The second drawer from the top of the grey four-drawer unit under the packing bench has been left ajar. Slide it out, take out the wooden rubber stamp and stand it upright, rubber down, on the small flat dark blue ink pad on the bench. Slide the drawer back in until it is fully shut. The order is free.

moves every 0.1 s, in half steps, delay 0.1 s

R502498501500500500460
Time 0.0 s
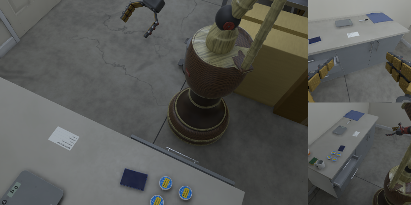C559 R475694458440554441428495569132e602597491

R508506493501496502460
R517522478503488503460
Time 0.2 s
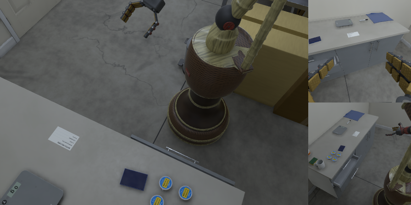C559 R475695458441554441427495568132e602597492

R528540460507478504500
R535556444510470505460
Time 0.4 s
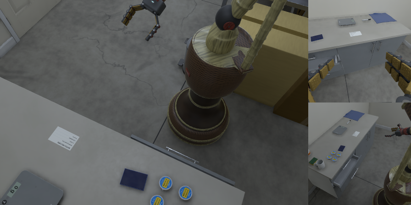C559 R477698455443555438424493564128e601597492

R541564436511466507460
R545568434511464507460
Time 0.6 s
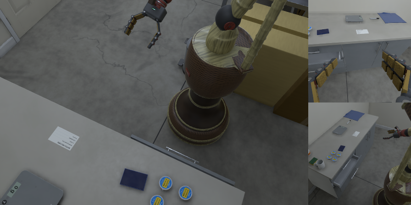C559 R481705448450556434417488554112e597598492

R545568434511464507460
R545568434511464507460
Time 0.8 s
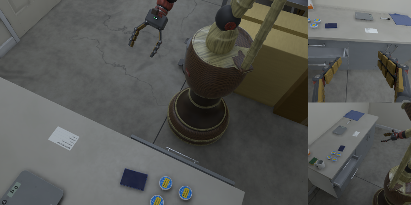C559 R486712441457558431411484542094e592599492

R545568434511464507460
R545568434511464507460
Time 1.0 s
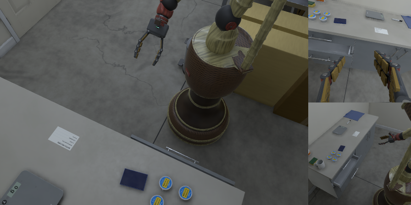C559 R491720433465559428406480529076e586600492

R545568434511464507460
R545568434511464507468
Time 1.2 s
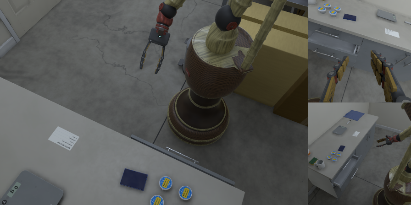C559 R495728426473562426404476515057e580602490

R546568436511466507500
R544568437511466507500
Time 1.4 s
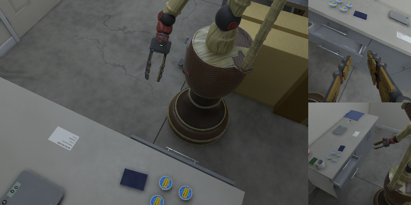C559 R500736418481564426404473502039e573605487

R544566437511464507500
R543566435511464507500
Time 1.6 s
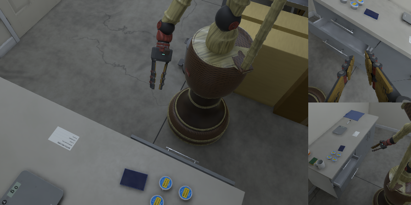C559 R503741413487566426405471492030e567608483

R543568435511464507500
R546568436511464507500
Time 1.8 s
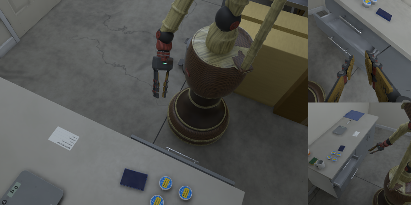C559 R509751404497570429408469474030e562612478

R546568436511466507500
R544566437511466507500
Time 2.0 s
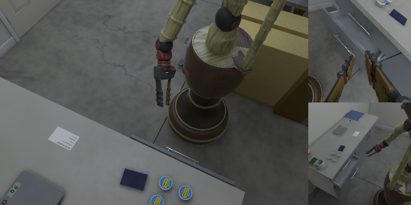C559 R514759397504573432414468461030e556616472

R544566437511464509500
R541566436511464509500
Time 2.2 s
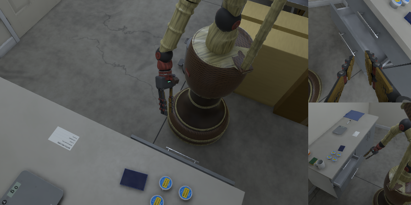C559 R519767390511576436420468448030e553620465

R542568438511466507500
R541570440511466507500
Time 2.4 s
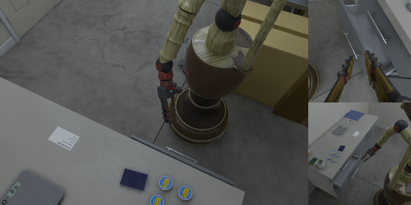C559 R523774382517579441429468437030e549625457

R537570443509468508500
R535572450508472506500
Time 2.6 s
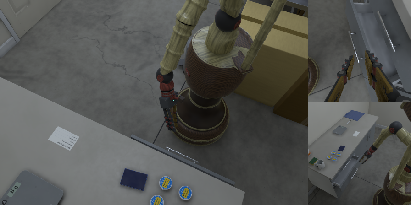C559 R527782376522582447439470427030e547630448

R531574457506478505500
R527574463504484505500
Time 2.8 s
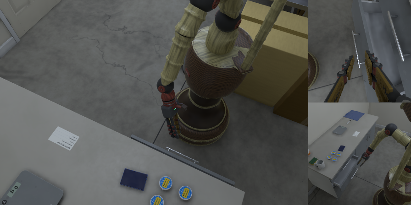C559 R531791371526584452447471420030e545636440

R523576466503488503500
R523576470503488503500
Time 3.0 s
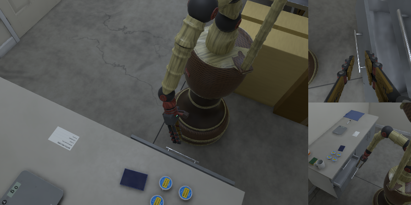C559 R534799366527585455452472417030e544643433

R518568476501490504500
R513552481501494504500
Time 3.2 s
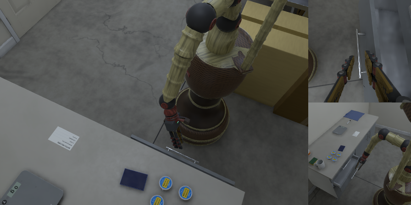C559 R536808363529586458456473414030e543650428

R508528491501498502500
R503508497
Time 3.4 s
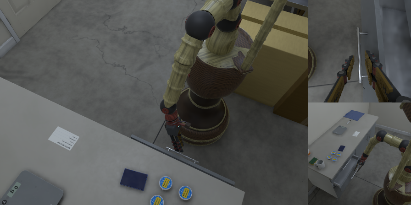C559 R537813361529587459458473413030e543656424

R501498502498500501500
R501496502
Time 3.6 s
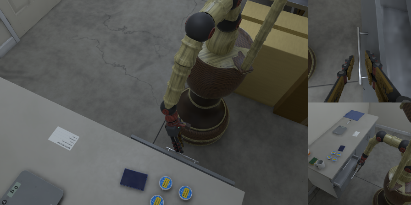C559 R538814361529587459458473413030e543657423

hold
hold
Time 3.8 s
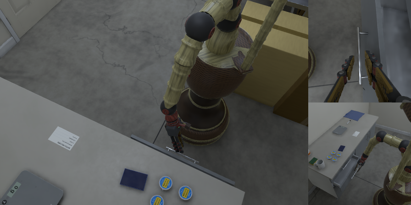C559 R538814361529587459459472413030e543657423

hold
R501492504
hold
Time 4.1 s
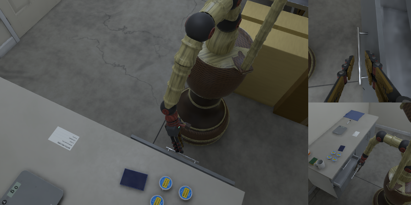C559 R537814361528587459459472413030e543657423

hold
hold
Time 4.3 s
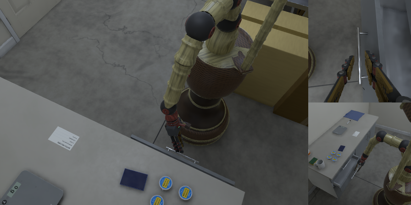C559 R537813361528587459459472413030e543657424

hold
R505512496
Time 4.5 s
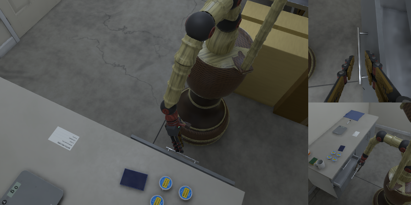C559 R537813361528587459459472413030e543657424

R508526493
R512534492
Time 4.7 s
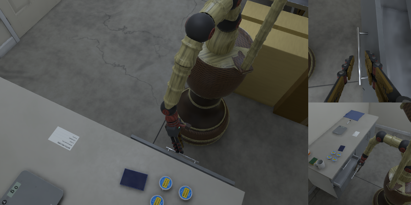C559 R538815360529587459459473413030e543658423

R511530488
R512528490
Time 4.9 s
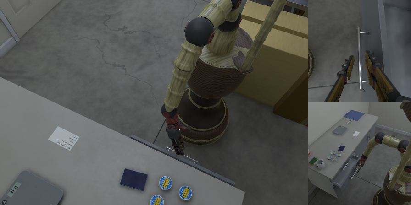C559 R539819359529587459459473413030e543661421

R509526489
R510524491
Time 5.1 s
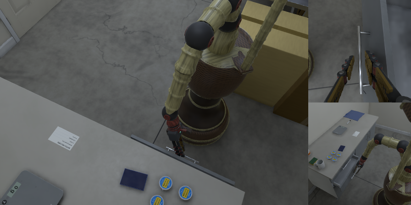C559 R540823358529587459459473413030e543665420

R508520491
R505510496
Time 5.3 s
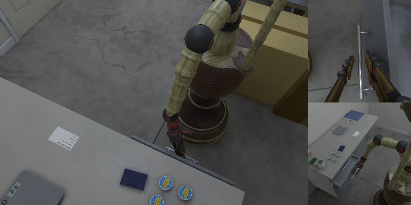C559 R541826357529587459459473413030e544667418

hold
hold
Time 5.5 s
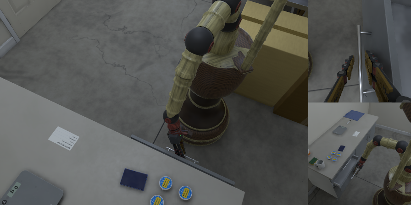C559 R541827356529587459459473413030e544669417

hold
hold
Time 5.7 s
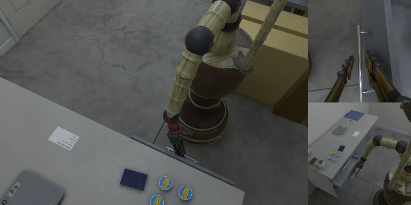C559 R541827356528587459459472413030e544669417

R502496501500500500470
hold
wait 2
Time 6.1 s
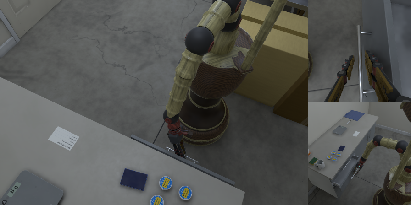C559 R541827356529587459459473413030e544669417

hold
hold
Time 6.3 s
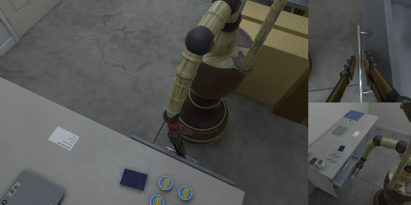C559 R542827356529587459459473413021e544669417

hold
hold
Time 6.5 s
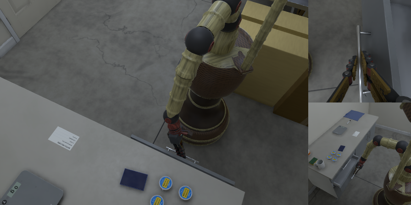C559 R541827356528587459458472413012e544669417

R506498515
R513498531
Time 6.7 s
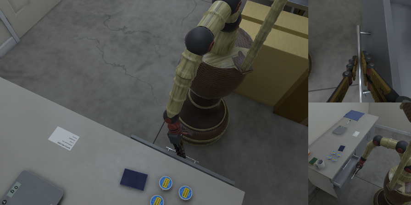C559 R541827356528587459458472413012e544669417

R527498557
R536498579
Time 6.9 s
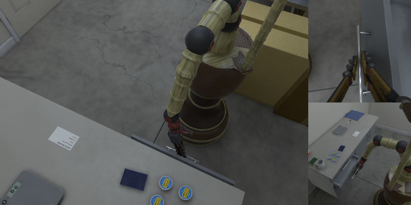C559 R542827356528587459458472413012e545668419

R542498592
R545498595
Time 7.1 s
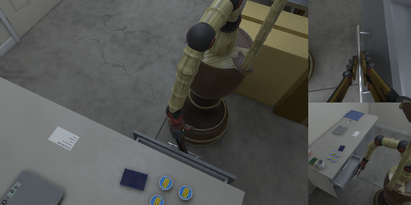C559 R546827365528586458458472414012e546667422

R544498593
R544498593e507494531
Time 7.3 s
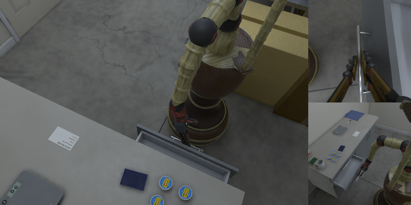C559 R550827374528586458458472414012e548665427

R542498594e507492531
R542498594e508494535
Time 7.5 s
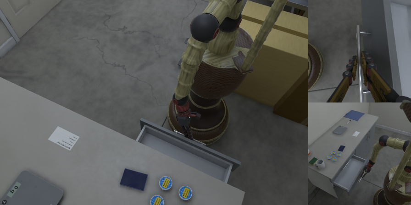C559 R555827384528586458458471414012e549664432

R542498594e509496537
R542500594e506496536
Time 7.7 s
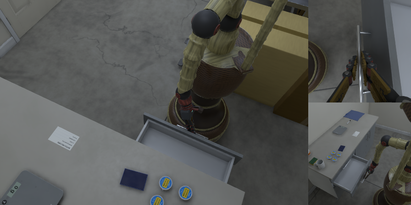C559 R559827393528586458458471414012e551663436

R542500592e506498534
R541500588
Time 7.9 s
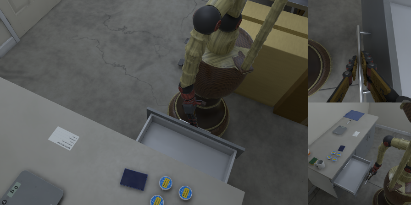C559 R563826400528586458458471414012e552663441

R535500575
R525500557
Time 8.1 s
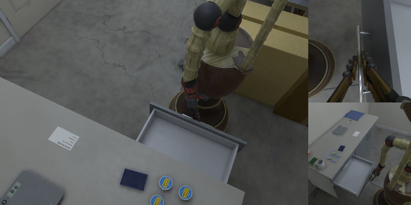C559 R568826412528586458458471414012e553662446

R514500533
R505500515
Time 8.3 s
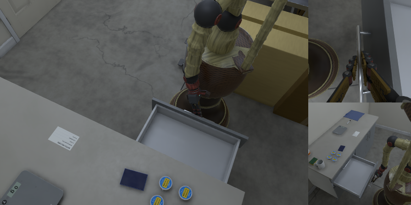C559 R571826418528586458458471414011e553662449

Re470500461
hold
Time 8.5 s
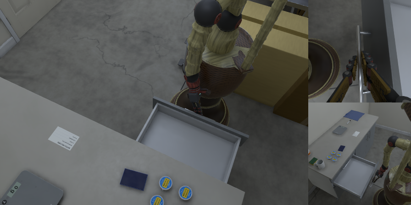C559 R572826419528586458458472414011e553662450

Re475500466
hold
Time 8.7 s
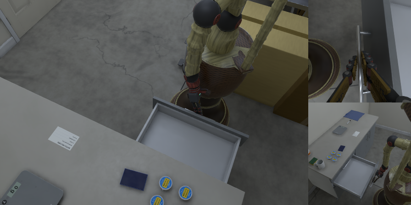C559 R572826419529586458458472414011e552662449

R503500510506498498500
R508500521512498497500
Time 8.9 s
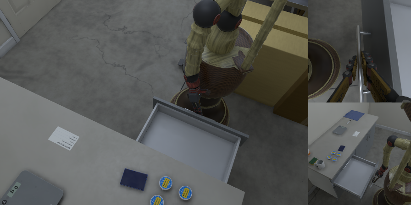C559 R572826419529586458458472414011e552662448

R513500531517500495500
R517498537521500494500
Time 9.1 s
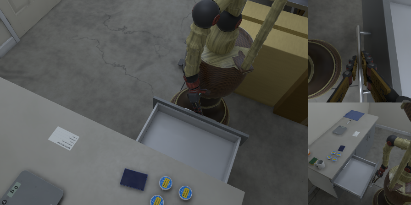C559 R573826421530587461458475413012e551662447

R517498537521498492500
R515500531519498492500
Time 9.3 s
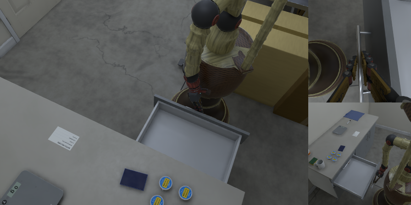C559 R574826423532588465457481412012e550660445

R511500524513500494500
R506500515508500498500
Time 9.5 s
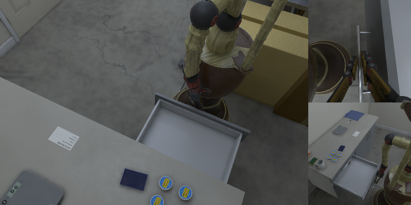C559 R576826427535589473457489410012e548660443

hold
hold
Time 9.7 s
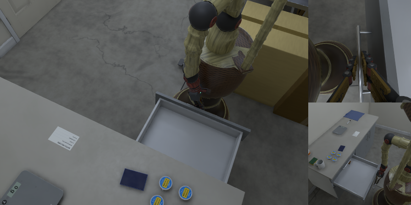C559 R576826428536590474457492410012e548660442

R501498502500500500500
hold
hold
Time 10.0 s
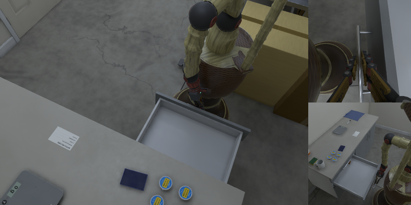C559 R576826428536590474457492410012e548660442

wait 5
R501498502500500500515
hold
hold
hold
hold
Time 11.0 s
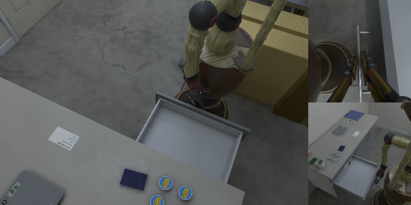C559 R576826428536590474457492410012e547660442

hold
hold
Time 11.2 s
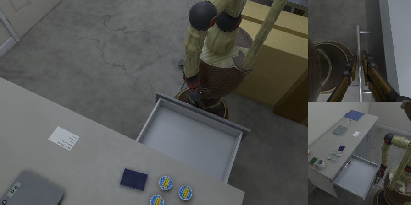C559 R576826428536590474457492410018e547660442

hold
hold
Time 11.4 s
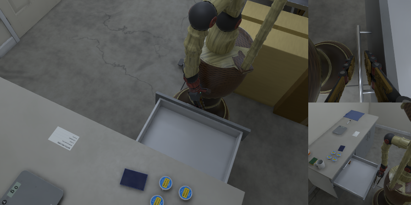C559 R576826428536590474457492410027e547660442

R503482503
R504460505502498501500
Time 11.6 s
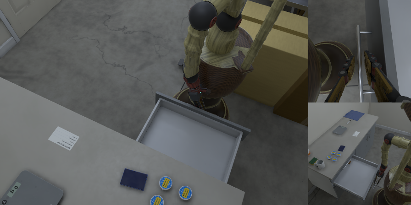C559 R576826428536590474457492410027e547660442

R501432504502502499500
R500410500497506497500
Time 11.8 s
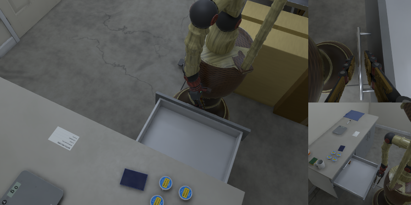C559 R576822428536590475457492410027e549656442

R496396493494510495500
R490394486494512495500
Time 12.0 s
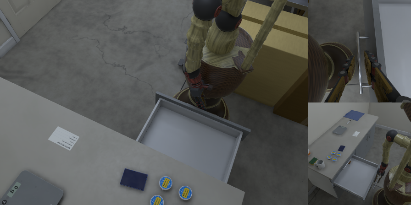C559 R576813428536589474455492411027e550647446

R478412473492518494500
R466438462487524491500
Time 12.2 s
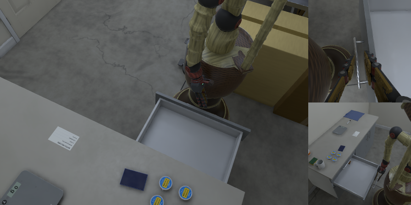C559 R575802427536588470451491413027e553636450

R451466448485528490500
R438486439485530490500
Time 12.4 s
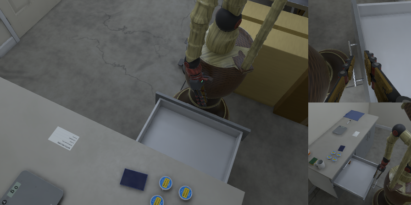C559 R571795423535586463443488419027e553631454

R432498432485532490500e457530490
R429502429483534491500
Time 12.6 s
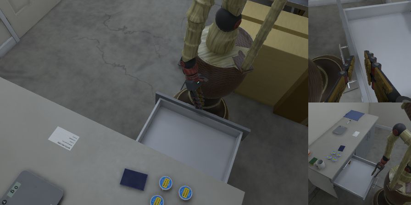C559 R565794416533583455434486426027e550632454

R429504429483534491500
R430504431483534491500
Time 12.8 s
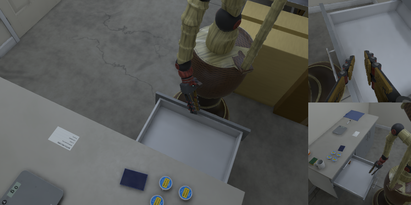C559 R559794410531580449427485433027e545636453

R428502432481536491500
R427502430481536493500
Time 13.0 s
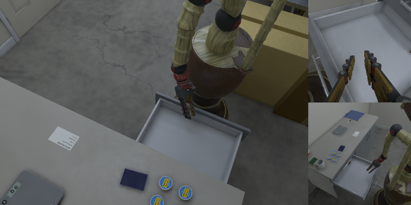C559 R550795400527574438417485446027e542640451

R427504430483534492500
R427504430483534492500
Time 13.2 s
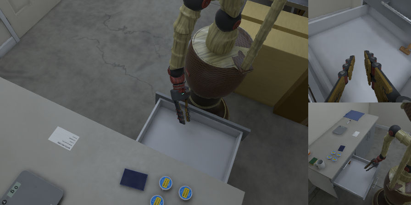C559 R544796394522570432412485455027e540644450

R427504430481536493500
R428506432481536493500
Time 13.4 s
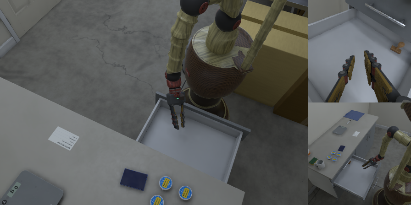C559 R534797385514565425406486470027e538648447

R428512434483534492500
R429518436483534492500
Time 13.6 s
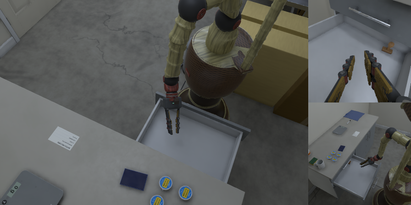C559 R526798377506559420402487483027e536653444

R429524437483534492500
R430530439485532492500
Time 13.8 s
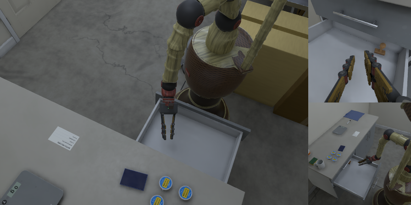C559 R518800370498554416401490496027e535659441

R431534441485532492500
R434536445486530494500
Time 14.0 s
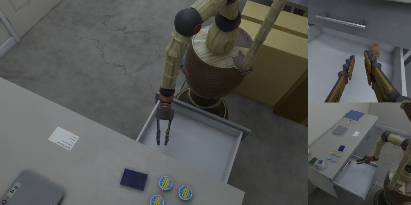C559 R510804363490550414400493507027e533666437

R443534454488526495500
R457524467491520497500
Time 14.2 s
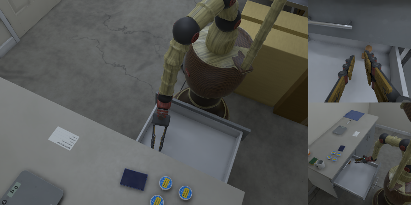C559 R503808356483546413402497518027e532674433

R476512482493514498500
hold
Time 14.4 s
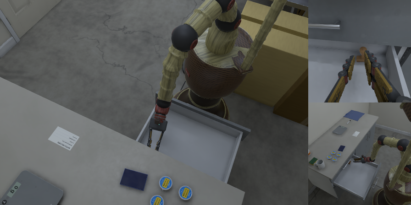C559 R499811353478544413403499524027e532679430

hold
R501496502
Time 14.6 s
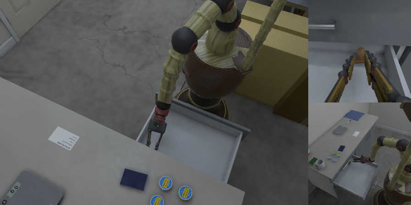C559 R497812351475542413404500528027e532681430

R500498500500500500523
R498502492
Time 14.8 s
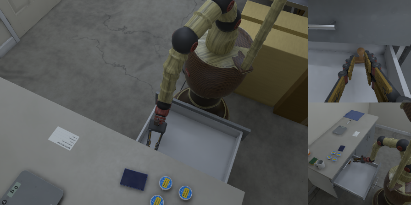C559 R497812351475542413404500528027e532681430

R492510479
R488516468
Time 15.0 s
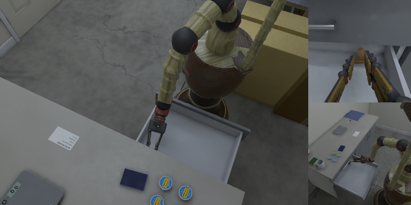C559 R496812351475542413404500528027e532681429

R487518462
R487518464
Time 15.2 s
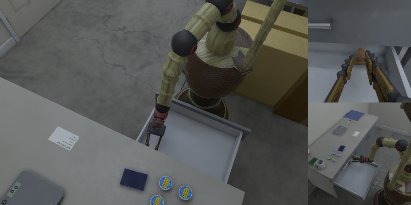C559 R495815347475542413404500528035e532684427

R488514466
R488512468
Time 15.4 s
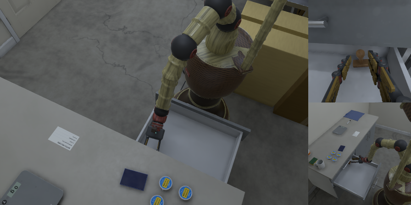C559 R494817343475542413404500528047e532687425

R491510469
R494510473
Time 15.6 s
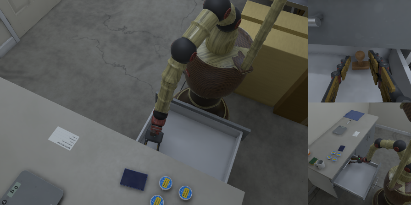C559 R492819339475542413404500528050e532690424

R495508476
R494504479
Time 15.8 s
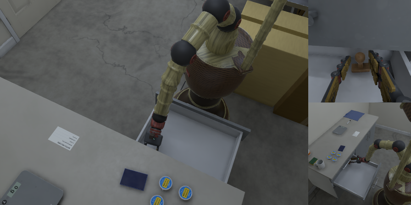C559 R491820336475542413404500528050e532692422

R495506483
R497502488
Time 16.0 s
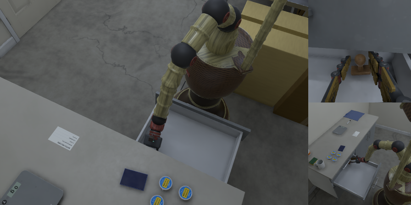C559 R490822333475542413404500528050e532694421

R499498496
hold
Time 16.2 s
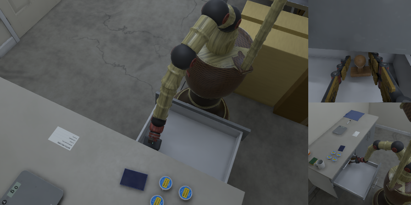C559 R489823331475542413404500528050e532695420

hold
R501496502500500500460
R501496502500500500460
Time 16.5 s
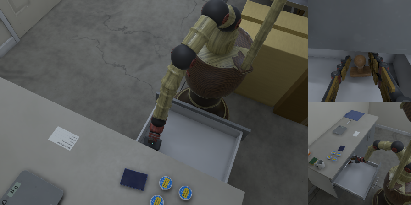C559 R489823331475542413404500528050e532695420

R501496502500500500460
hold
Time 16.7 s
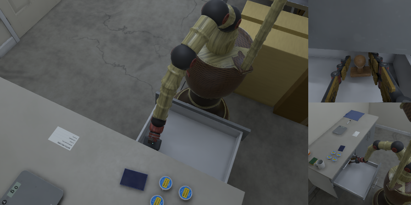C559 R489823331475542413404500528049e532695420

R502494501500500500460
R502494501500500500460
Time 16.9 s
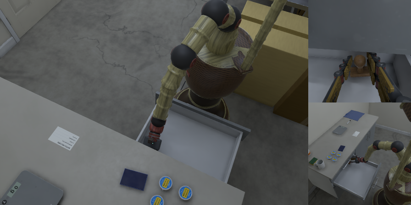C559 R489823331475542413404500528036e532695420

hold
hold
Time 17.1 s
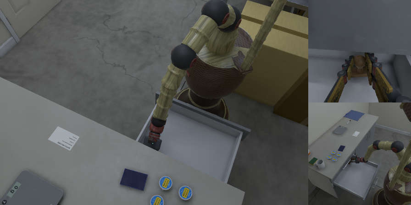C559 R490823331475542413404500528029e532695420

R501496502
R503492512
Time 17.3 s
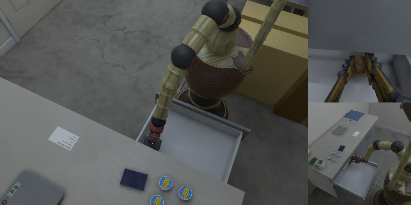C559 R490823331475542413404500528028e532695420

R507482523
R514472542
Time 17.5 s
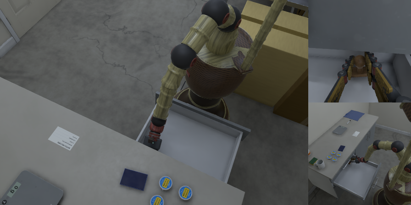C559 R490823332475542413404500528028e532695420

R521466556
R529464569
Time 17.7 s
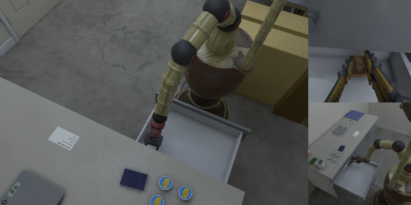C559 R491820335475542413404500528028e532691422

R530458574
R530446574
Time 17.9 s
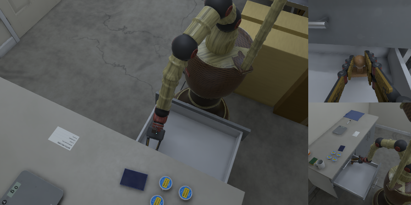C559 R495815345474542413404500528028e532686425

R528430565
R522412548500500500500
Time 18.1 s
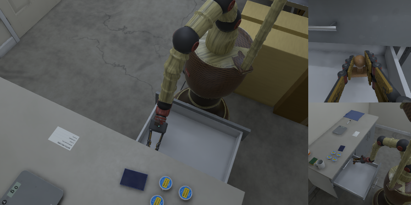C559 R497811351474542413404500528028e533680429

R517398528
R510388514
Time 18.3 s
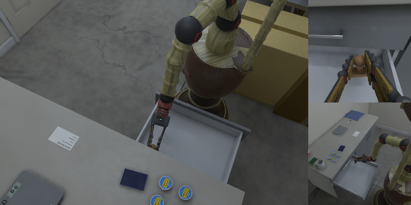C559 R500800357474543413404500529028e535671433

R507386508498500501500
R504384505
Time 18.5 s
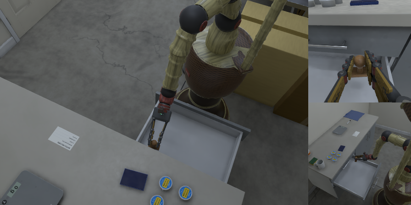C559 R501788358474543413404500529028e538660437

R504382501500502500500
R503382497
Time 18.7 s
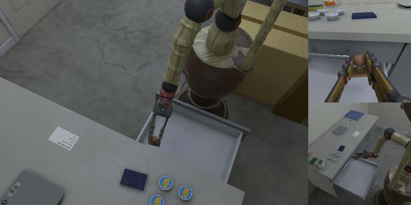C559 R502779359473542413404500529028e542650441

R503382497
R499384490498502501500
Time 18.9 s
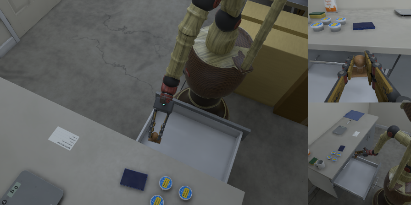C559 R502764358473543414405500530028e548639445

R494386481
R486396460500502500500
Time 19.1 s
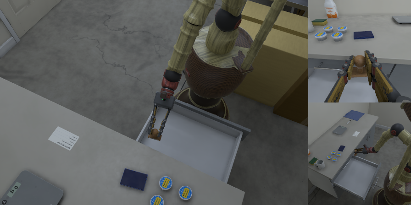C559 R502752357472542414405500531028e553631450

R474412439500502500500
R466438420500504500500
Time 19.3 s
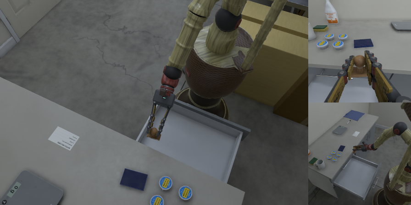C559 R500744353471542414405500532028e557625453

R460464408498504501500
R457482404498504501500
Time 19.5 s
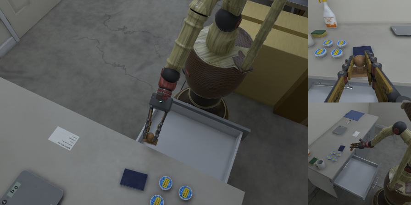C559 R497738345470543415405500533028e558623451

R457492402498504501500
R459500410498504501500
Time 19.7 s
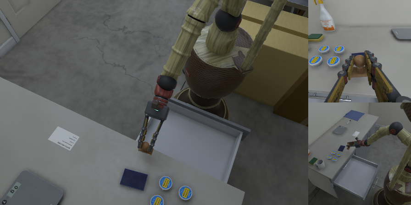C559 R490736331469543415406500534028e556626446

R464508419498504501500
R471516436498504501500
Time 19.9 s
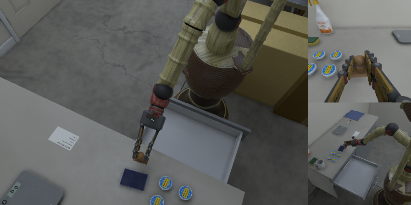C559 R486737321468543415406500535028e553630439

R480524454
R487526469
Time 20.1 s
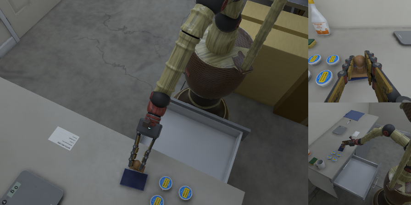C559 R483740314467543416407500536028e550634434

R489528476
R494522487
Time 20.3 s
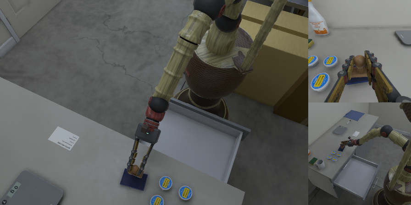C559 R482742311467542416407500536028e549638431

R499508496
hold
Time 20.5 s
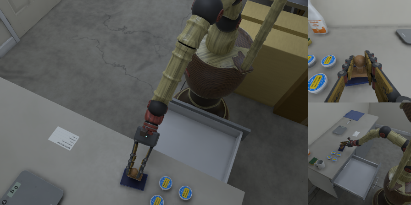C559 R480746309467542416407500536028e548641429

hold
hold
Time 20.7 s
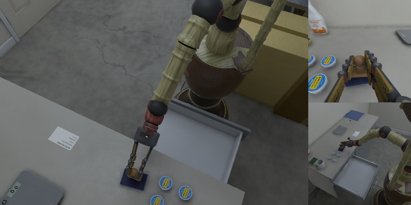C559 R481745309467542416407500536028e548641429

hold
R501498502
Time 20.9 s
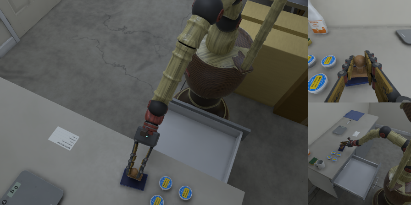C559 R481745309467542416407500536028e548641428

R498500501
R498502499
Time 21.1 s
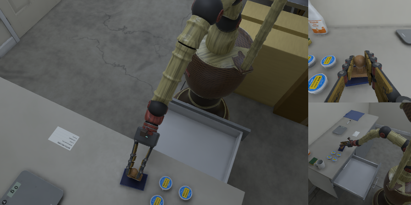C559 R480746309467542416407500536028e547641428

R498504499
R498504499
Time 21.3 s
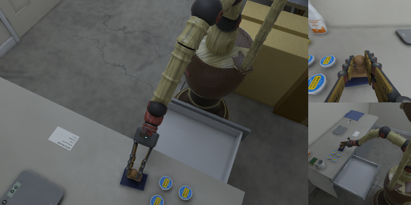C559 R480746308467542416407500536028e547642428

R497504497
R498504499
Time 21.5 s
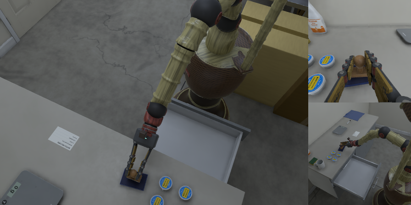C559 R479747308467542416407500536028e547643427

R498506501
R501506502
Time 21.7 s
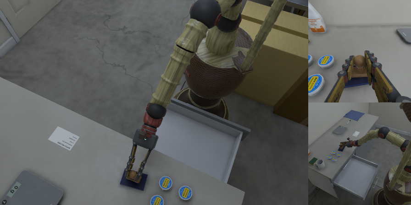C559 R479748307467542416407500536028e546644427

R501506504
R503506503
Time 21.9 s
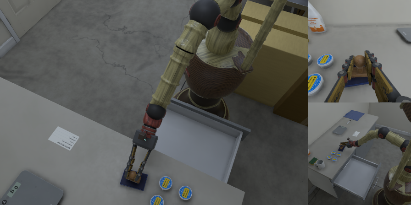C559 R479749307467542416407500536028e546645426

R501496504
hold
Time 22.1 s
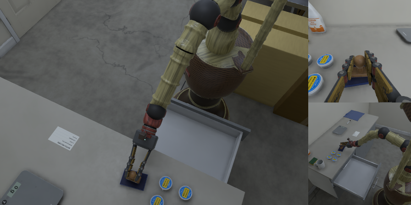C559 R479749307467542415407500536028e546645426

hold
hold
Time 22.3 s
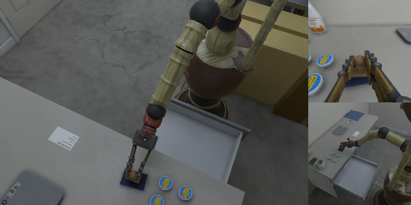C559 R479749307467542416407500536028e546645426

hold
hold
R503496503500500500524
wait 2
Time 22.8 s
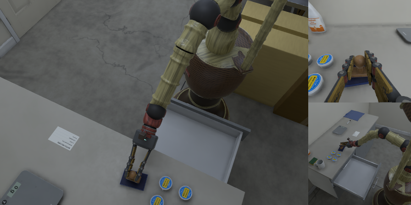C559 R479749307467542416407500536028e546645426

hold
hold
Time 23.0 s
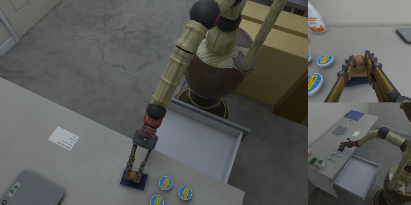C559 R479749307467542416407500536032e546645426

hold
hold
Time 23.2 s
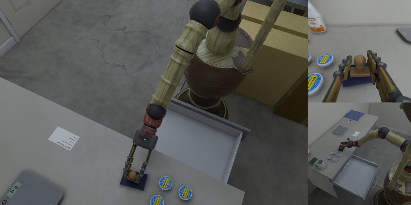C559 R479750307467542416407500536047e546645426

hold
R504492505
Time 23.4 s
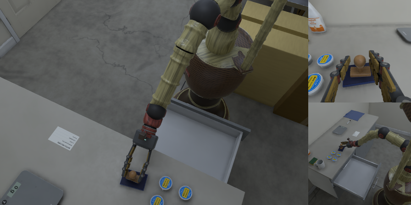C559 R479749307467542416407500536052e546645426

R509482522
R516470541
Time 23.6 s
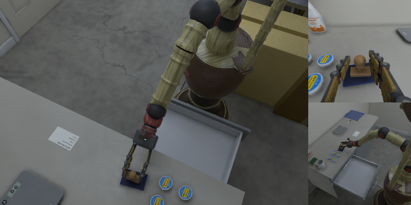C559 R479749308467542416407500536052e546645426

R524462562
R529464577502498499500
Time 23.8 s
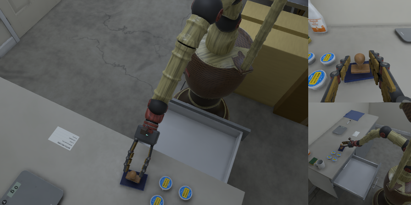C559 R481746313467542416407500537052e547641430

R535478590506496498500
R535492598510494499500
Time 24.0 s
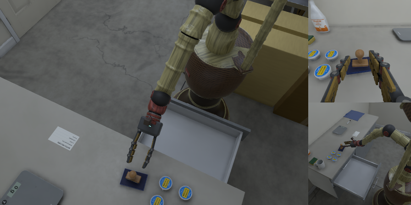C559 R484743320467542416407500536052e550636435

R536504602512494499500
R539508603512492497500
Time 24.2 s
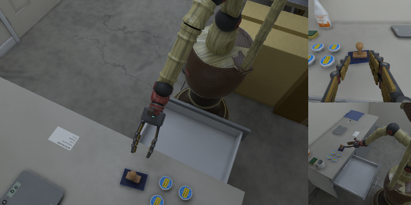C559 R488743333469546417406499534052e552630441

R539512603513492496500
R537516604513492496500
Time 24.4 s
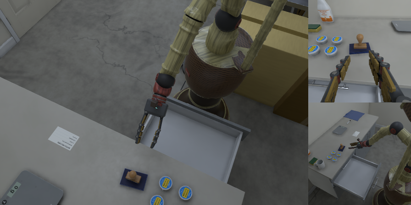C559 R493744344472550418405499531052e554626447

R537520604514492498500
R537526604514492498500
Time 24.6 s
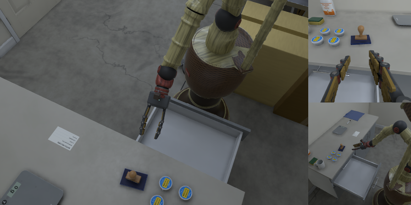C559 R496746354475554420404498529052e556623453

R536530602513492496500
R536532602513492496500
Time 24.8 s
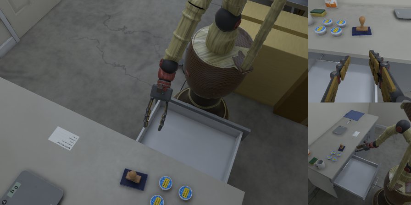C559 R500749365477558422404497526052e557620457

R536534600514492498500
R536534600514492498500
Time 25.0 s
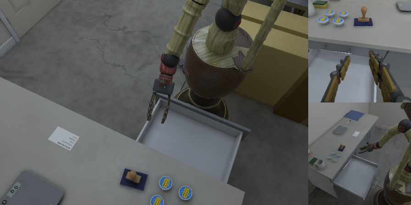C559 R504752376480562424403497524052e558618461

R536534600513492496500
R536534602513492496500
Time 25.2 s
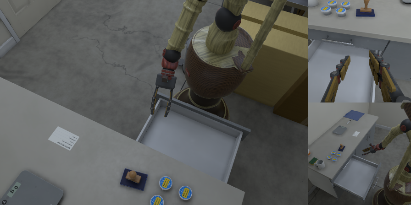C559 R507755384482565426402497521052e558617465

R536536602514492498500
R536534602514492498500
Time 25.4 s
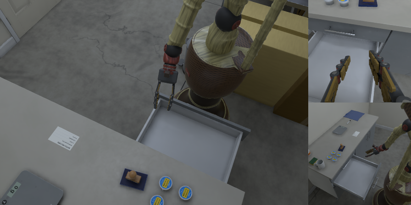C559 R512760397485569429402497518052e558616469

R536534602516492497500
R534536602516492497500
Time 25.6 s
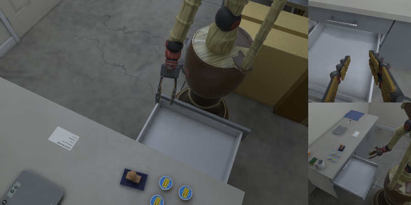C559 R516764408488572432401497515052e558616472

R534536601513492496500
R536534600513492496500
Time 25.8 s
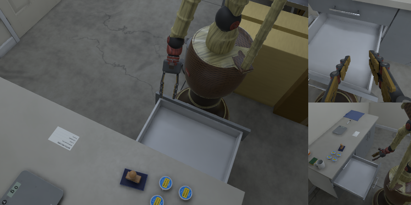C559 R519767416490575435401497512052e557616476

R536534602516492497500
R536536602516492497500
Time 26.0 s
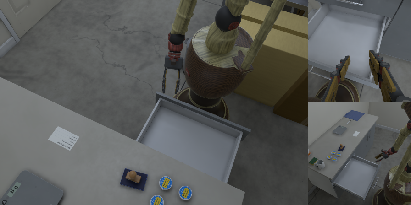C559 R524771429493579439400498509052e555616479

R533542599516492497500
R531552591516492497500e457522530
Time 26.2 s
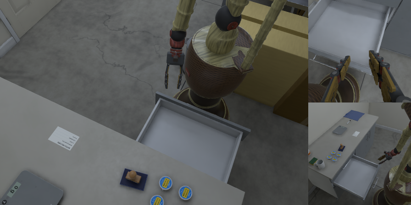C559 R526774437495581441400499507052e554617483

R525564572514494498500
R517568551510496499500
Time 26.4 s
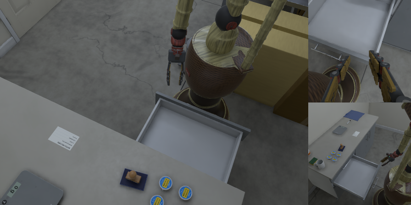C559 R530780447497584445400499503052e549619487

R510560528508496500500
R506544515
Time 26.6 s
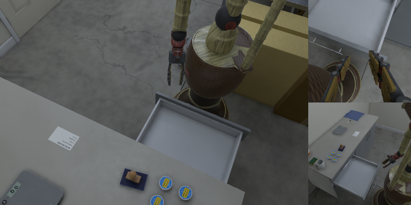C559 R532789453499585448400500502052e544624489

R504522507
hold
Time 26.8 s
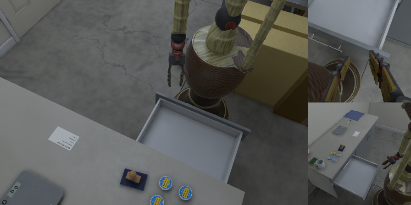C559 R532793454500586449400500501052e541629489

R502496501502500499500
hold
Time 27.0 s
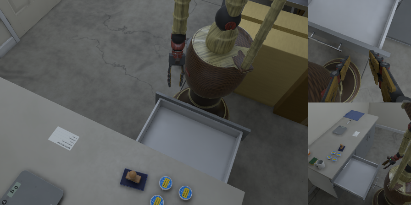C559 R532794454500586450400500501052e541630489

hold
R501520502500500500460
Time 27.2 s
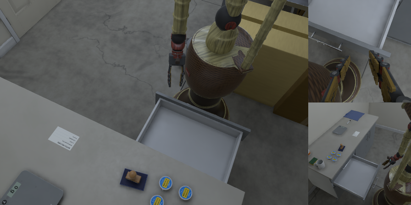C559 R533793454500587450400500501052e541629489

R501544502500500500460
R501558502500500500460
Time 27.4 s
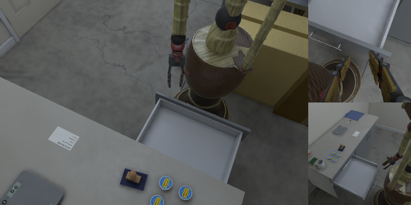C559 R533797454500587450400500500052e540631489

R500562500
R499562498
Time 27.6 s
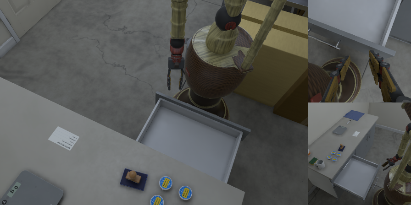C559 R532804454501587450400501500051e536637489

R498556494501502502460
R492536479501502502460
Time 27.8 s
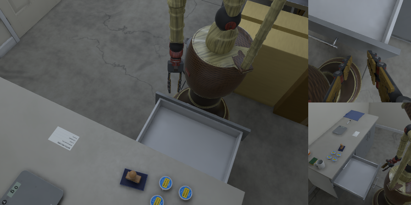C559 R532811453501587450400501500038e533645488

R483516465501500502466
R478504454499502502500
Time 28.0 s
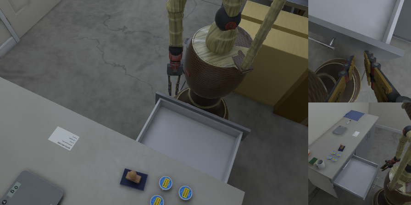C559 R531814450500587450400501501021e532649486

R475498445497506503500
R467496424494508502500
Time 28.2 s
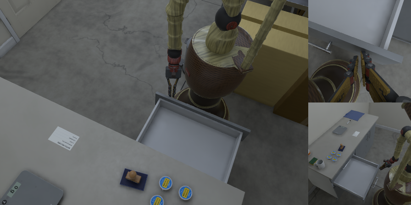C559 R529815447500587450400500501007e532650482

R460496406492512502500
R452496393490514503500
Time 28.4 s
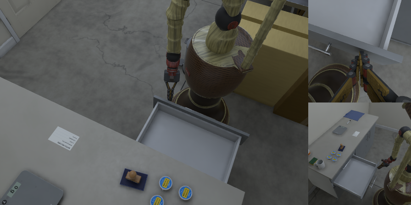C559 R525815438497586449400500506000e533651476

R452494393490514503500
R453494397488514503500
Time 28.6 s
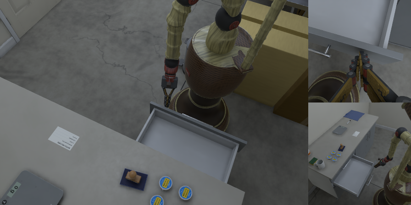C559 R520815426494584447401499511000e534653469

R453494399488514503500
R453494399490514503500
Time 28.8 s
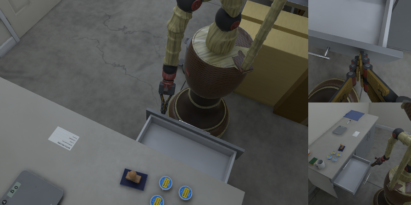C559 R515816415490582444401499517000e535654462

R451492398490514501500e500520444
R451492398488514501500
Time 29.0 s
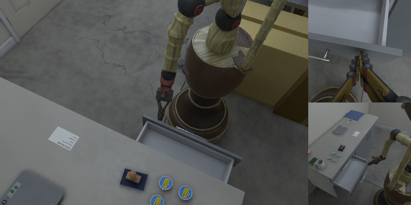C559 R511816407487581443402498520000e537656456

R452494400488514503500
R454494401490514503500
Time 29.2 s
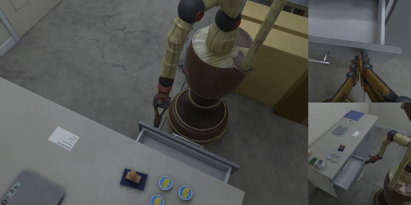C559 R505816395484579441403499526000e537659450

R454494401490514503500
R453494399490514503500
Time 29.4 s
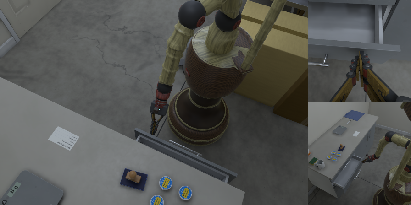C559 R499816382479577440405499532000e538662445

R454494401490514503500
R459494412492512502500
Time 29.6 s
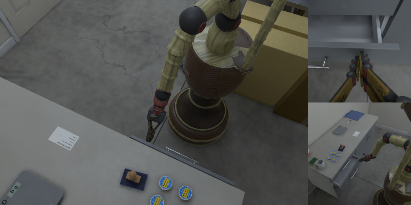C559 R494816371475575439407499537000e538665440

R468494426492510502500
R475494443
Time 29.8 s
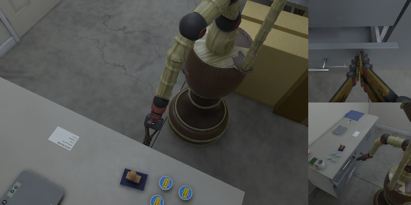C559 R489816361472573438409500541000e539668436

R478494452498502501500
R479494458
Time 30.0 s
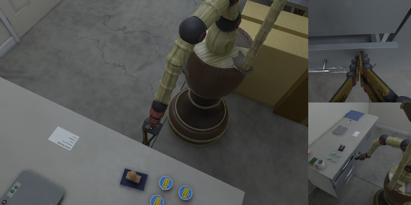C559 R487816355470572438410500543000e539671433

R483494463
R489494478
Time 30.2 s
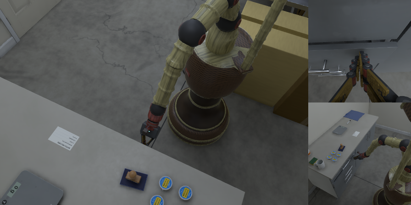C559 R484816351470573438410500543000e538672431

R498496494
hold
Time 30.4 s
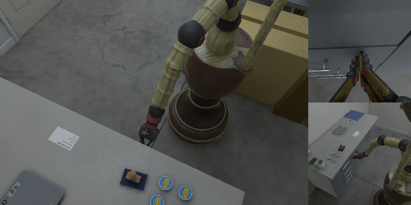C559 R483815348470572438410500543000e538673429

hold
hold
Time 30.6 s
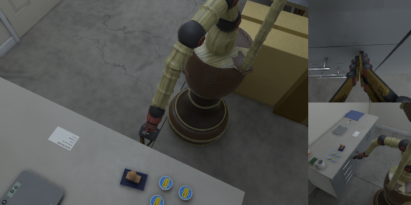C559 R483816348470572438410500543000e538673430

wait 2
R501496504
hold
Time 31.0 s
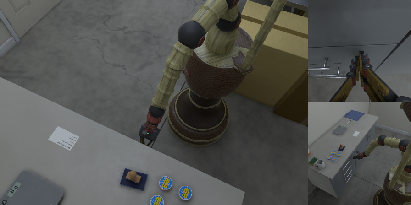C559 R483816349470572438410500543000e538673430

hold
hold
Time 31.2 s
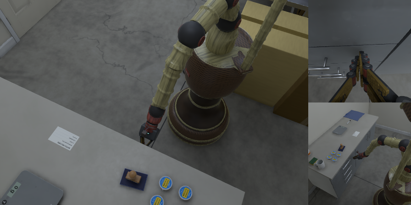C559 R483816349470572438410500543000e538673430

hold
R499496496
R498496492
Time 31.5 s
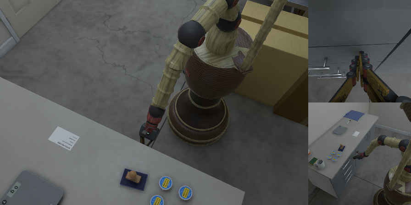C559 R483816349470572438410500543000e538673430

R498496492
R498496492
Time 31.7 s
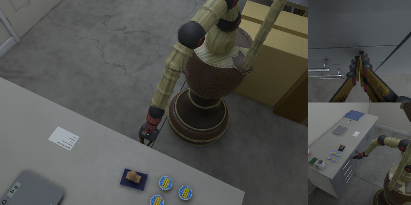C559 R483816347470572438410500543000e538673429

R496496493
R496496493
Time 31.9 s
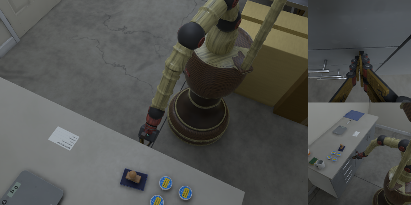C559 R483816347470572438410500543000e538674429

R495496489
R492496486
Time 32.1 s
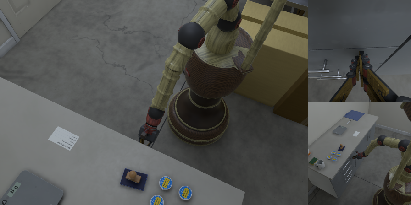C559 R483816347470572438410500543000e537674428

R501496502
hold
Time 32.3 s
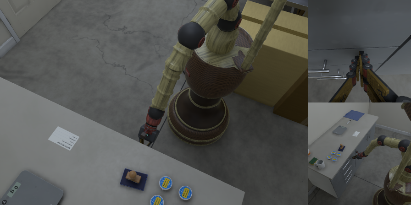C559 R483816347470572438410500543000e537674428

hold
hold
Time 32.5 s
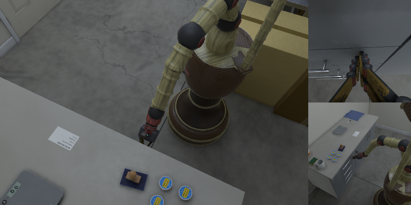C559 R483816347470572438410500543000e538674429

R500494500
hold
R502492506500500500540
R511488524498500501540
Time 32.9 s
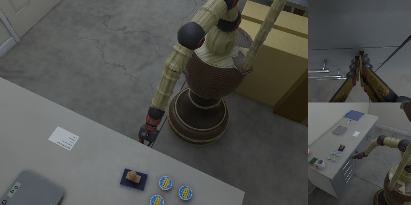C559 R483816347470572438410500543000e538674429

R523482550498500501540
R534472573500500500540
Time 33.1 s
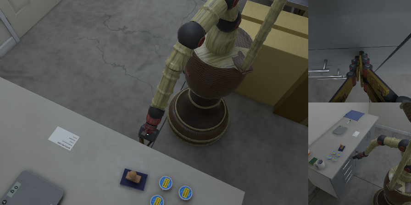C559 R483815348470572437410500543000e538673430

R539458582500500500540
R541446584500500500540
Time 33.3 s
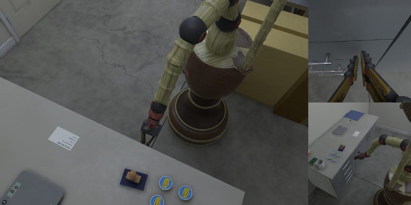C559 R487813356470572437410500543011e540668434

R538438580500500500540
R537434575500498500540
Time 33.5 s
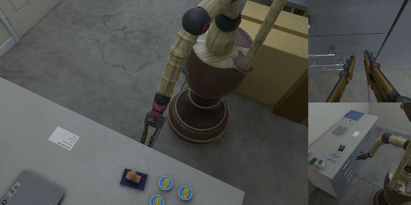C559 R490809363470572437410500543024e542661439

R532438568501498498540
R524452551501500498540
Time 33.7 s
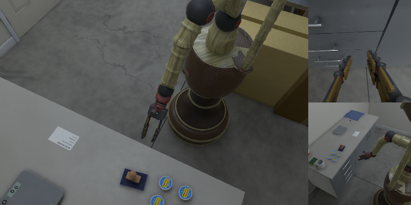C559 R495800373470572437410499543046e545654445

R516468533500500500540
R509484516500500500540
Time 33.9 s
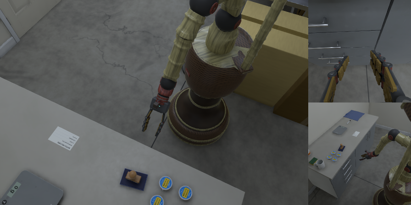C559 R498795379470572437410500543064e548648449

R504494505500500500540
R500496500500500500540
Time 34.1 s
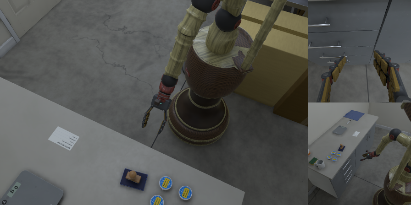C559 R499793380470572437410500543078e549646451

R501496502500500500540
R501496502500500500532
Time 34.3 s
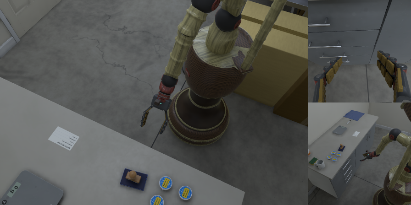C559 R499793380470572437410500543100e549646451

hold
hold
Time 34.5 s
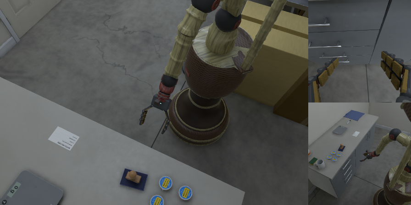C559 R499793380470572437410500543113e549646451

hold
hold
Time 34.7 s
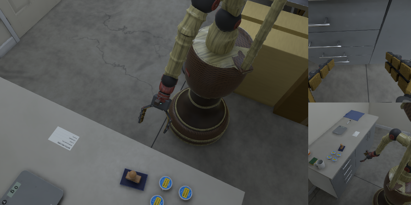C559 R499793380470572437410500543130e549646451

hold
hold
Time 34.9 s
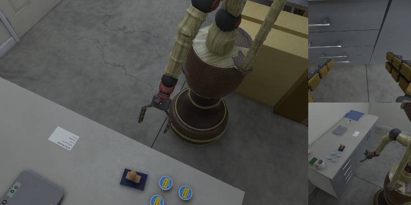C559 R499793380470572437410500543132e549646451

hold
hold
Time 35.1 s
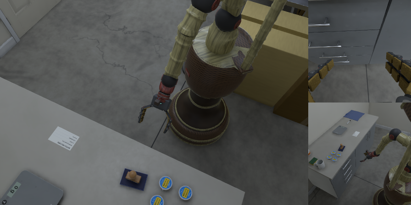C559 R499793380470572437410500543132e549646451

hold
hold
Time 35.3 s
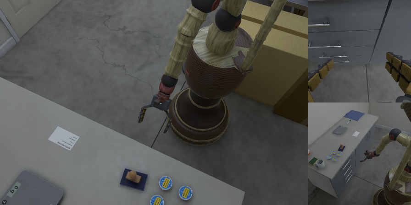C559 R499793380470572437410500543132e549646451

hold
hold
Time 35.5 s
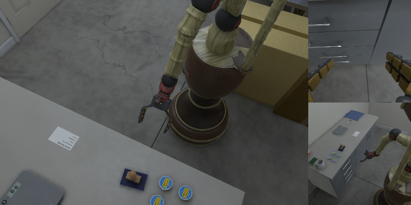C559 R499793380470572437410500543132e549646451

done
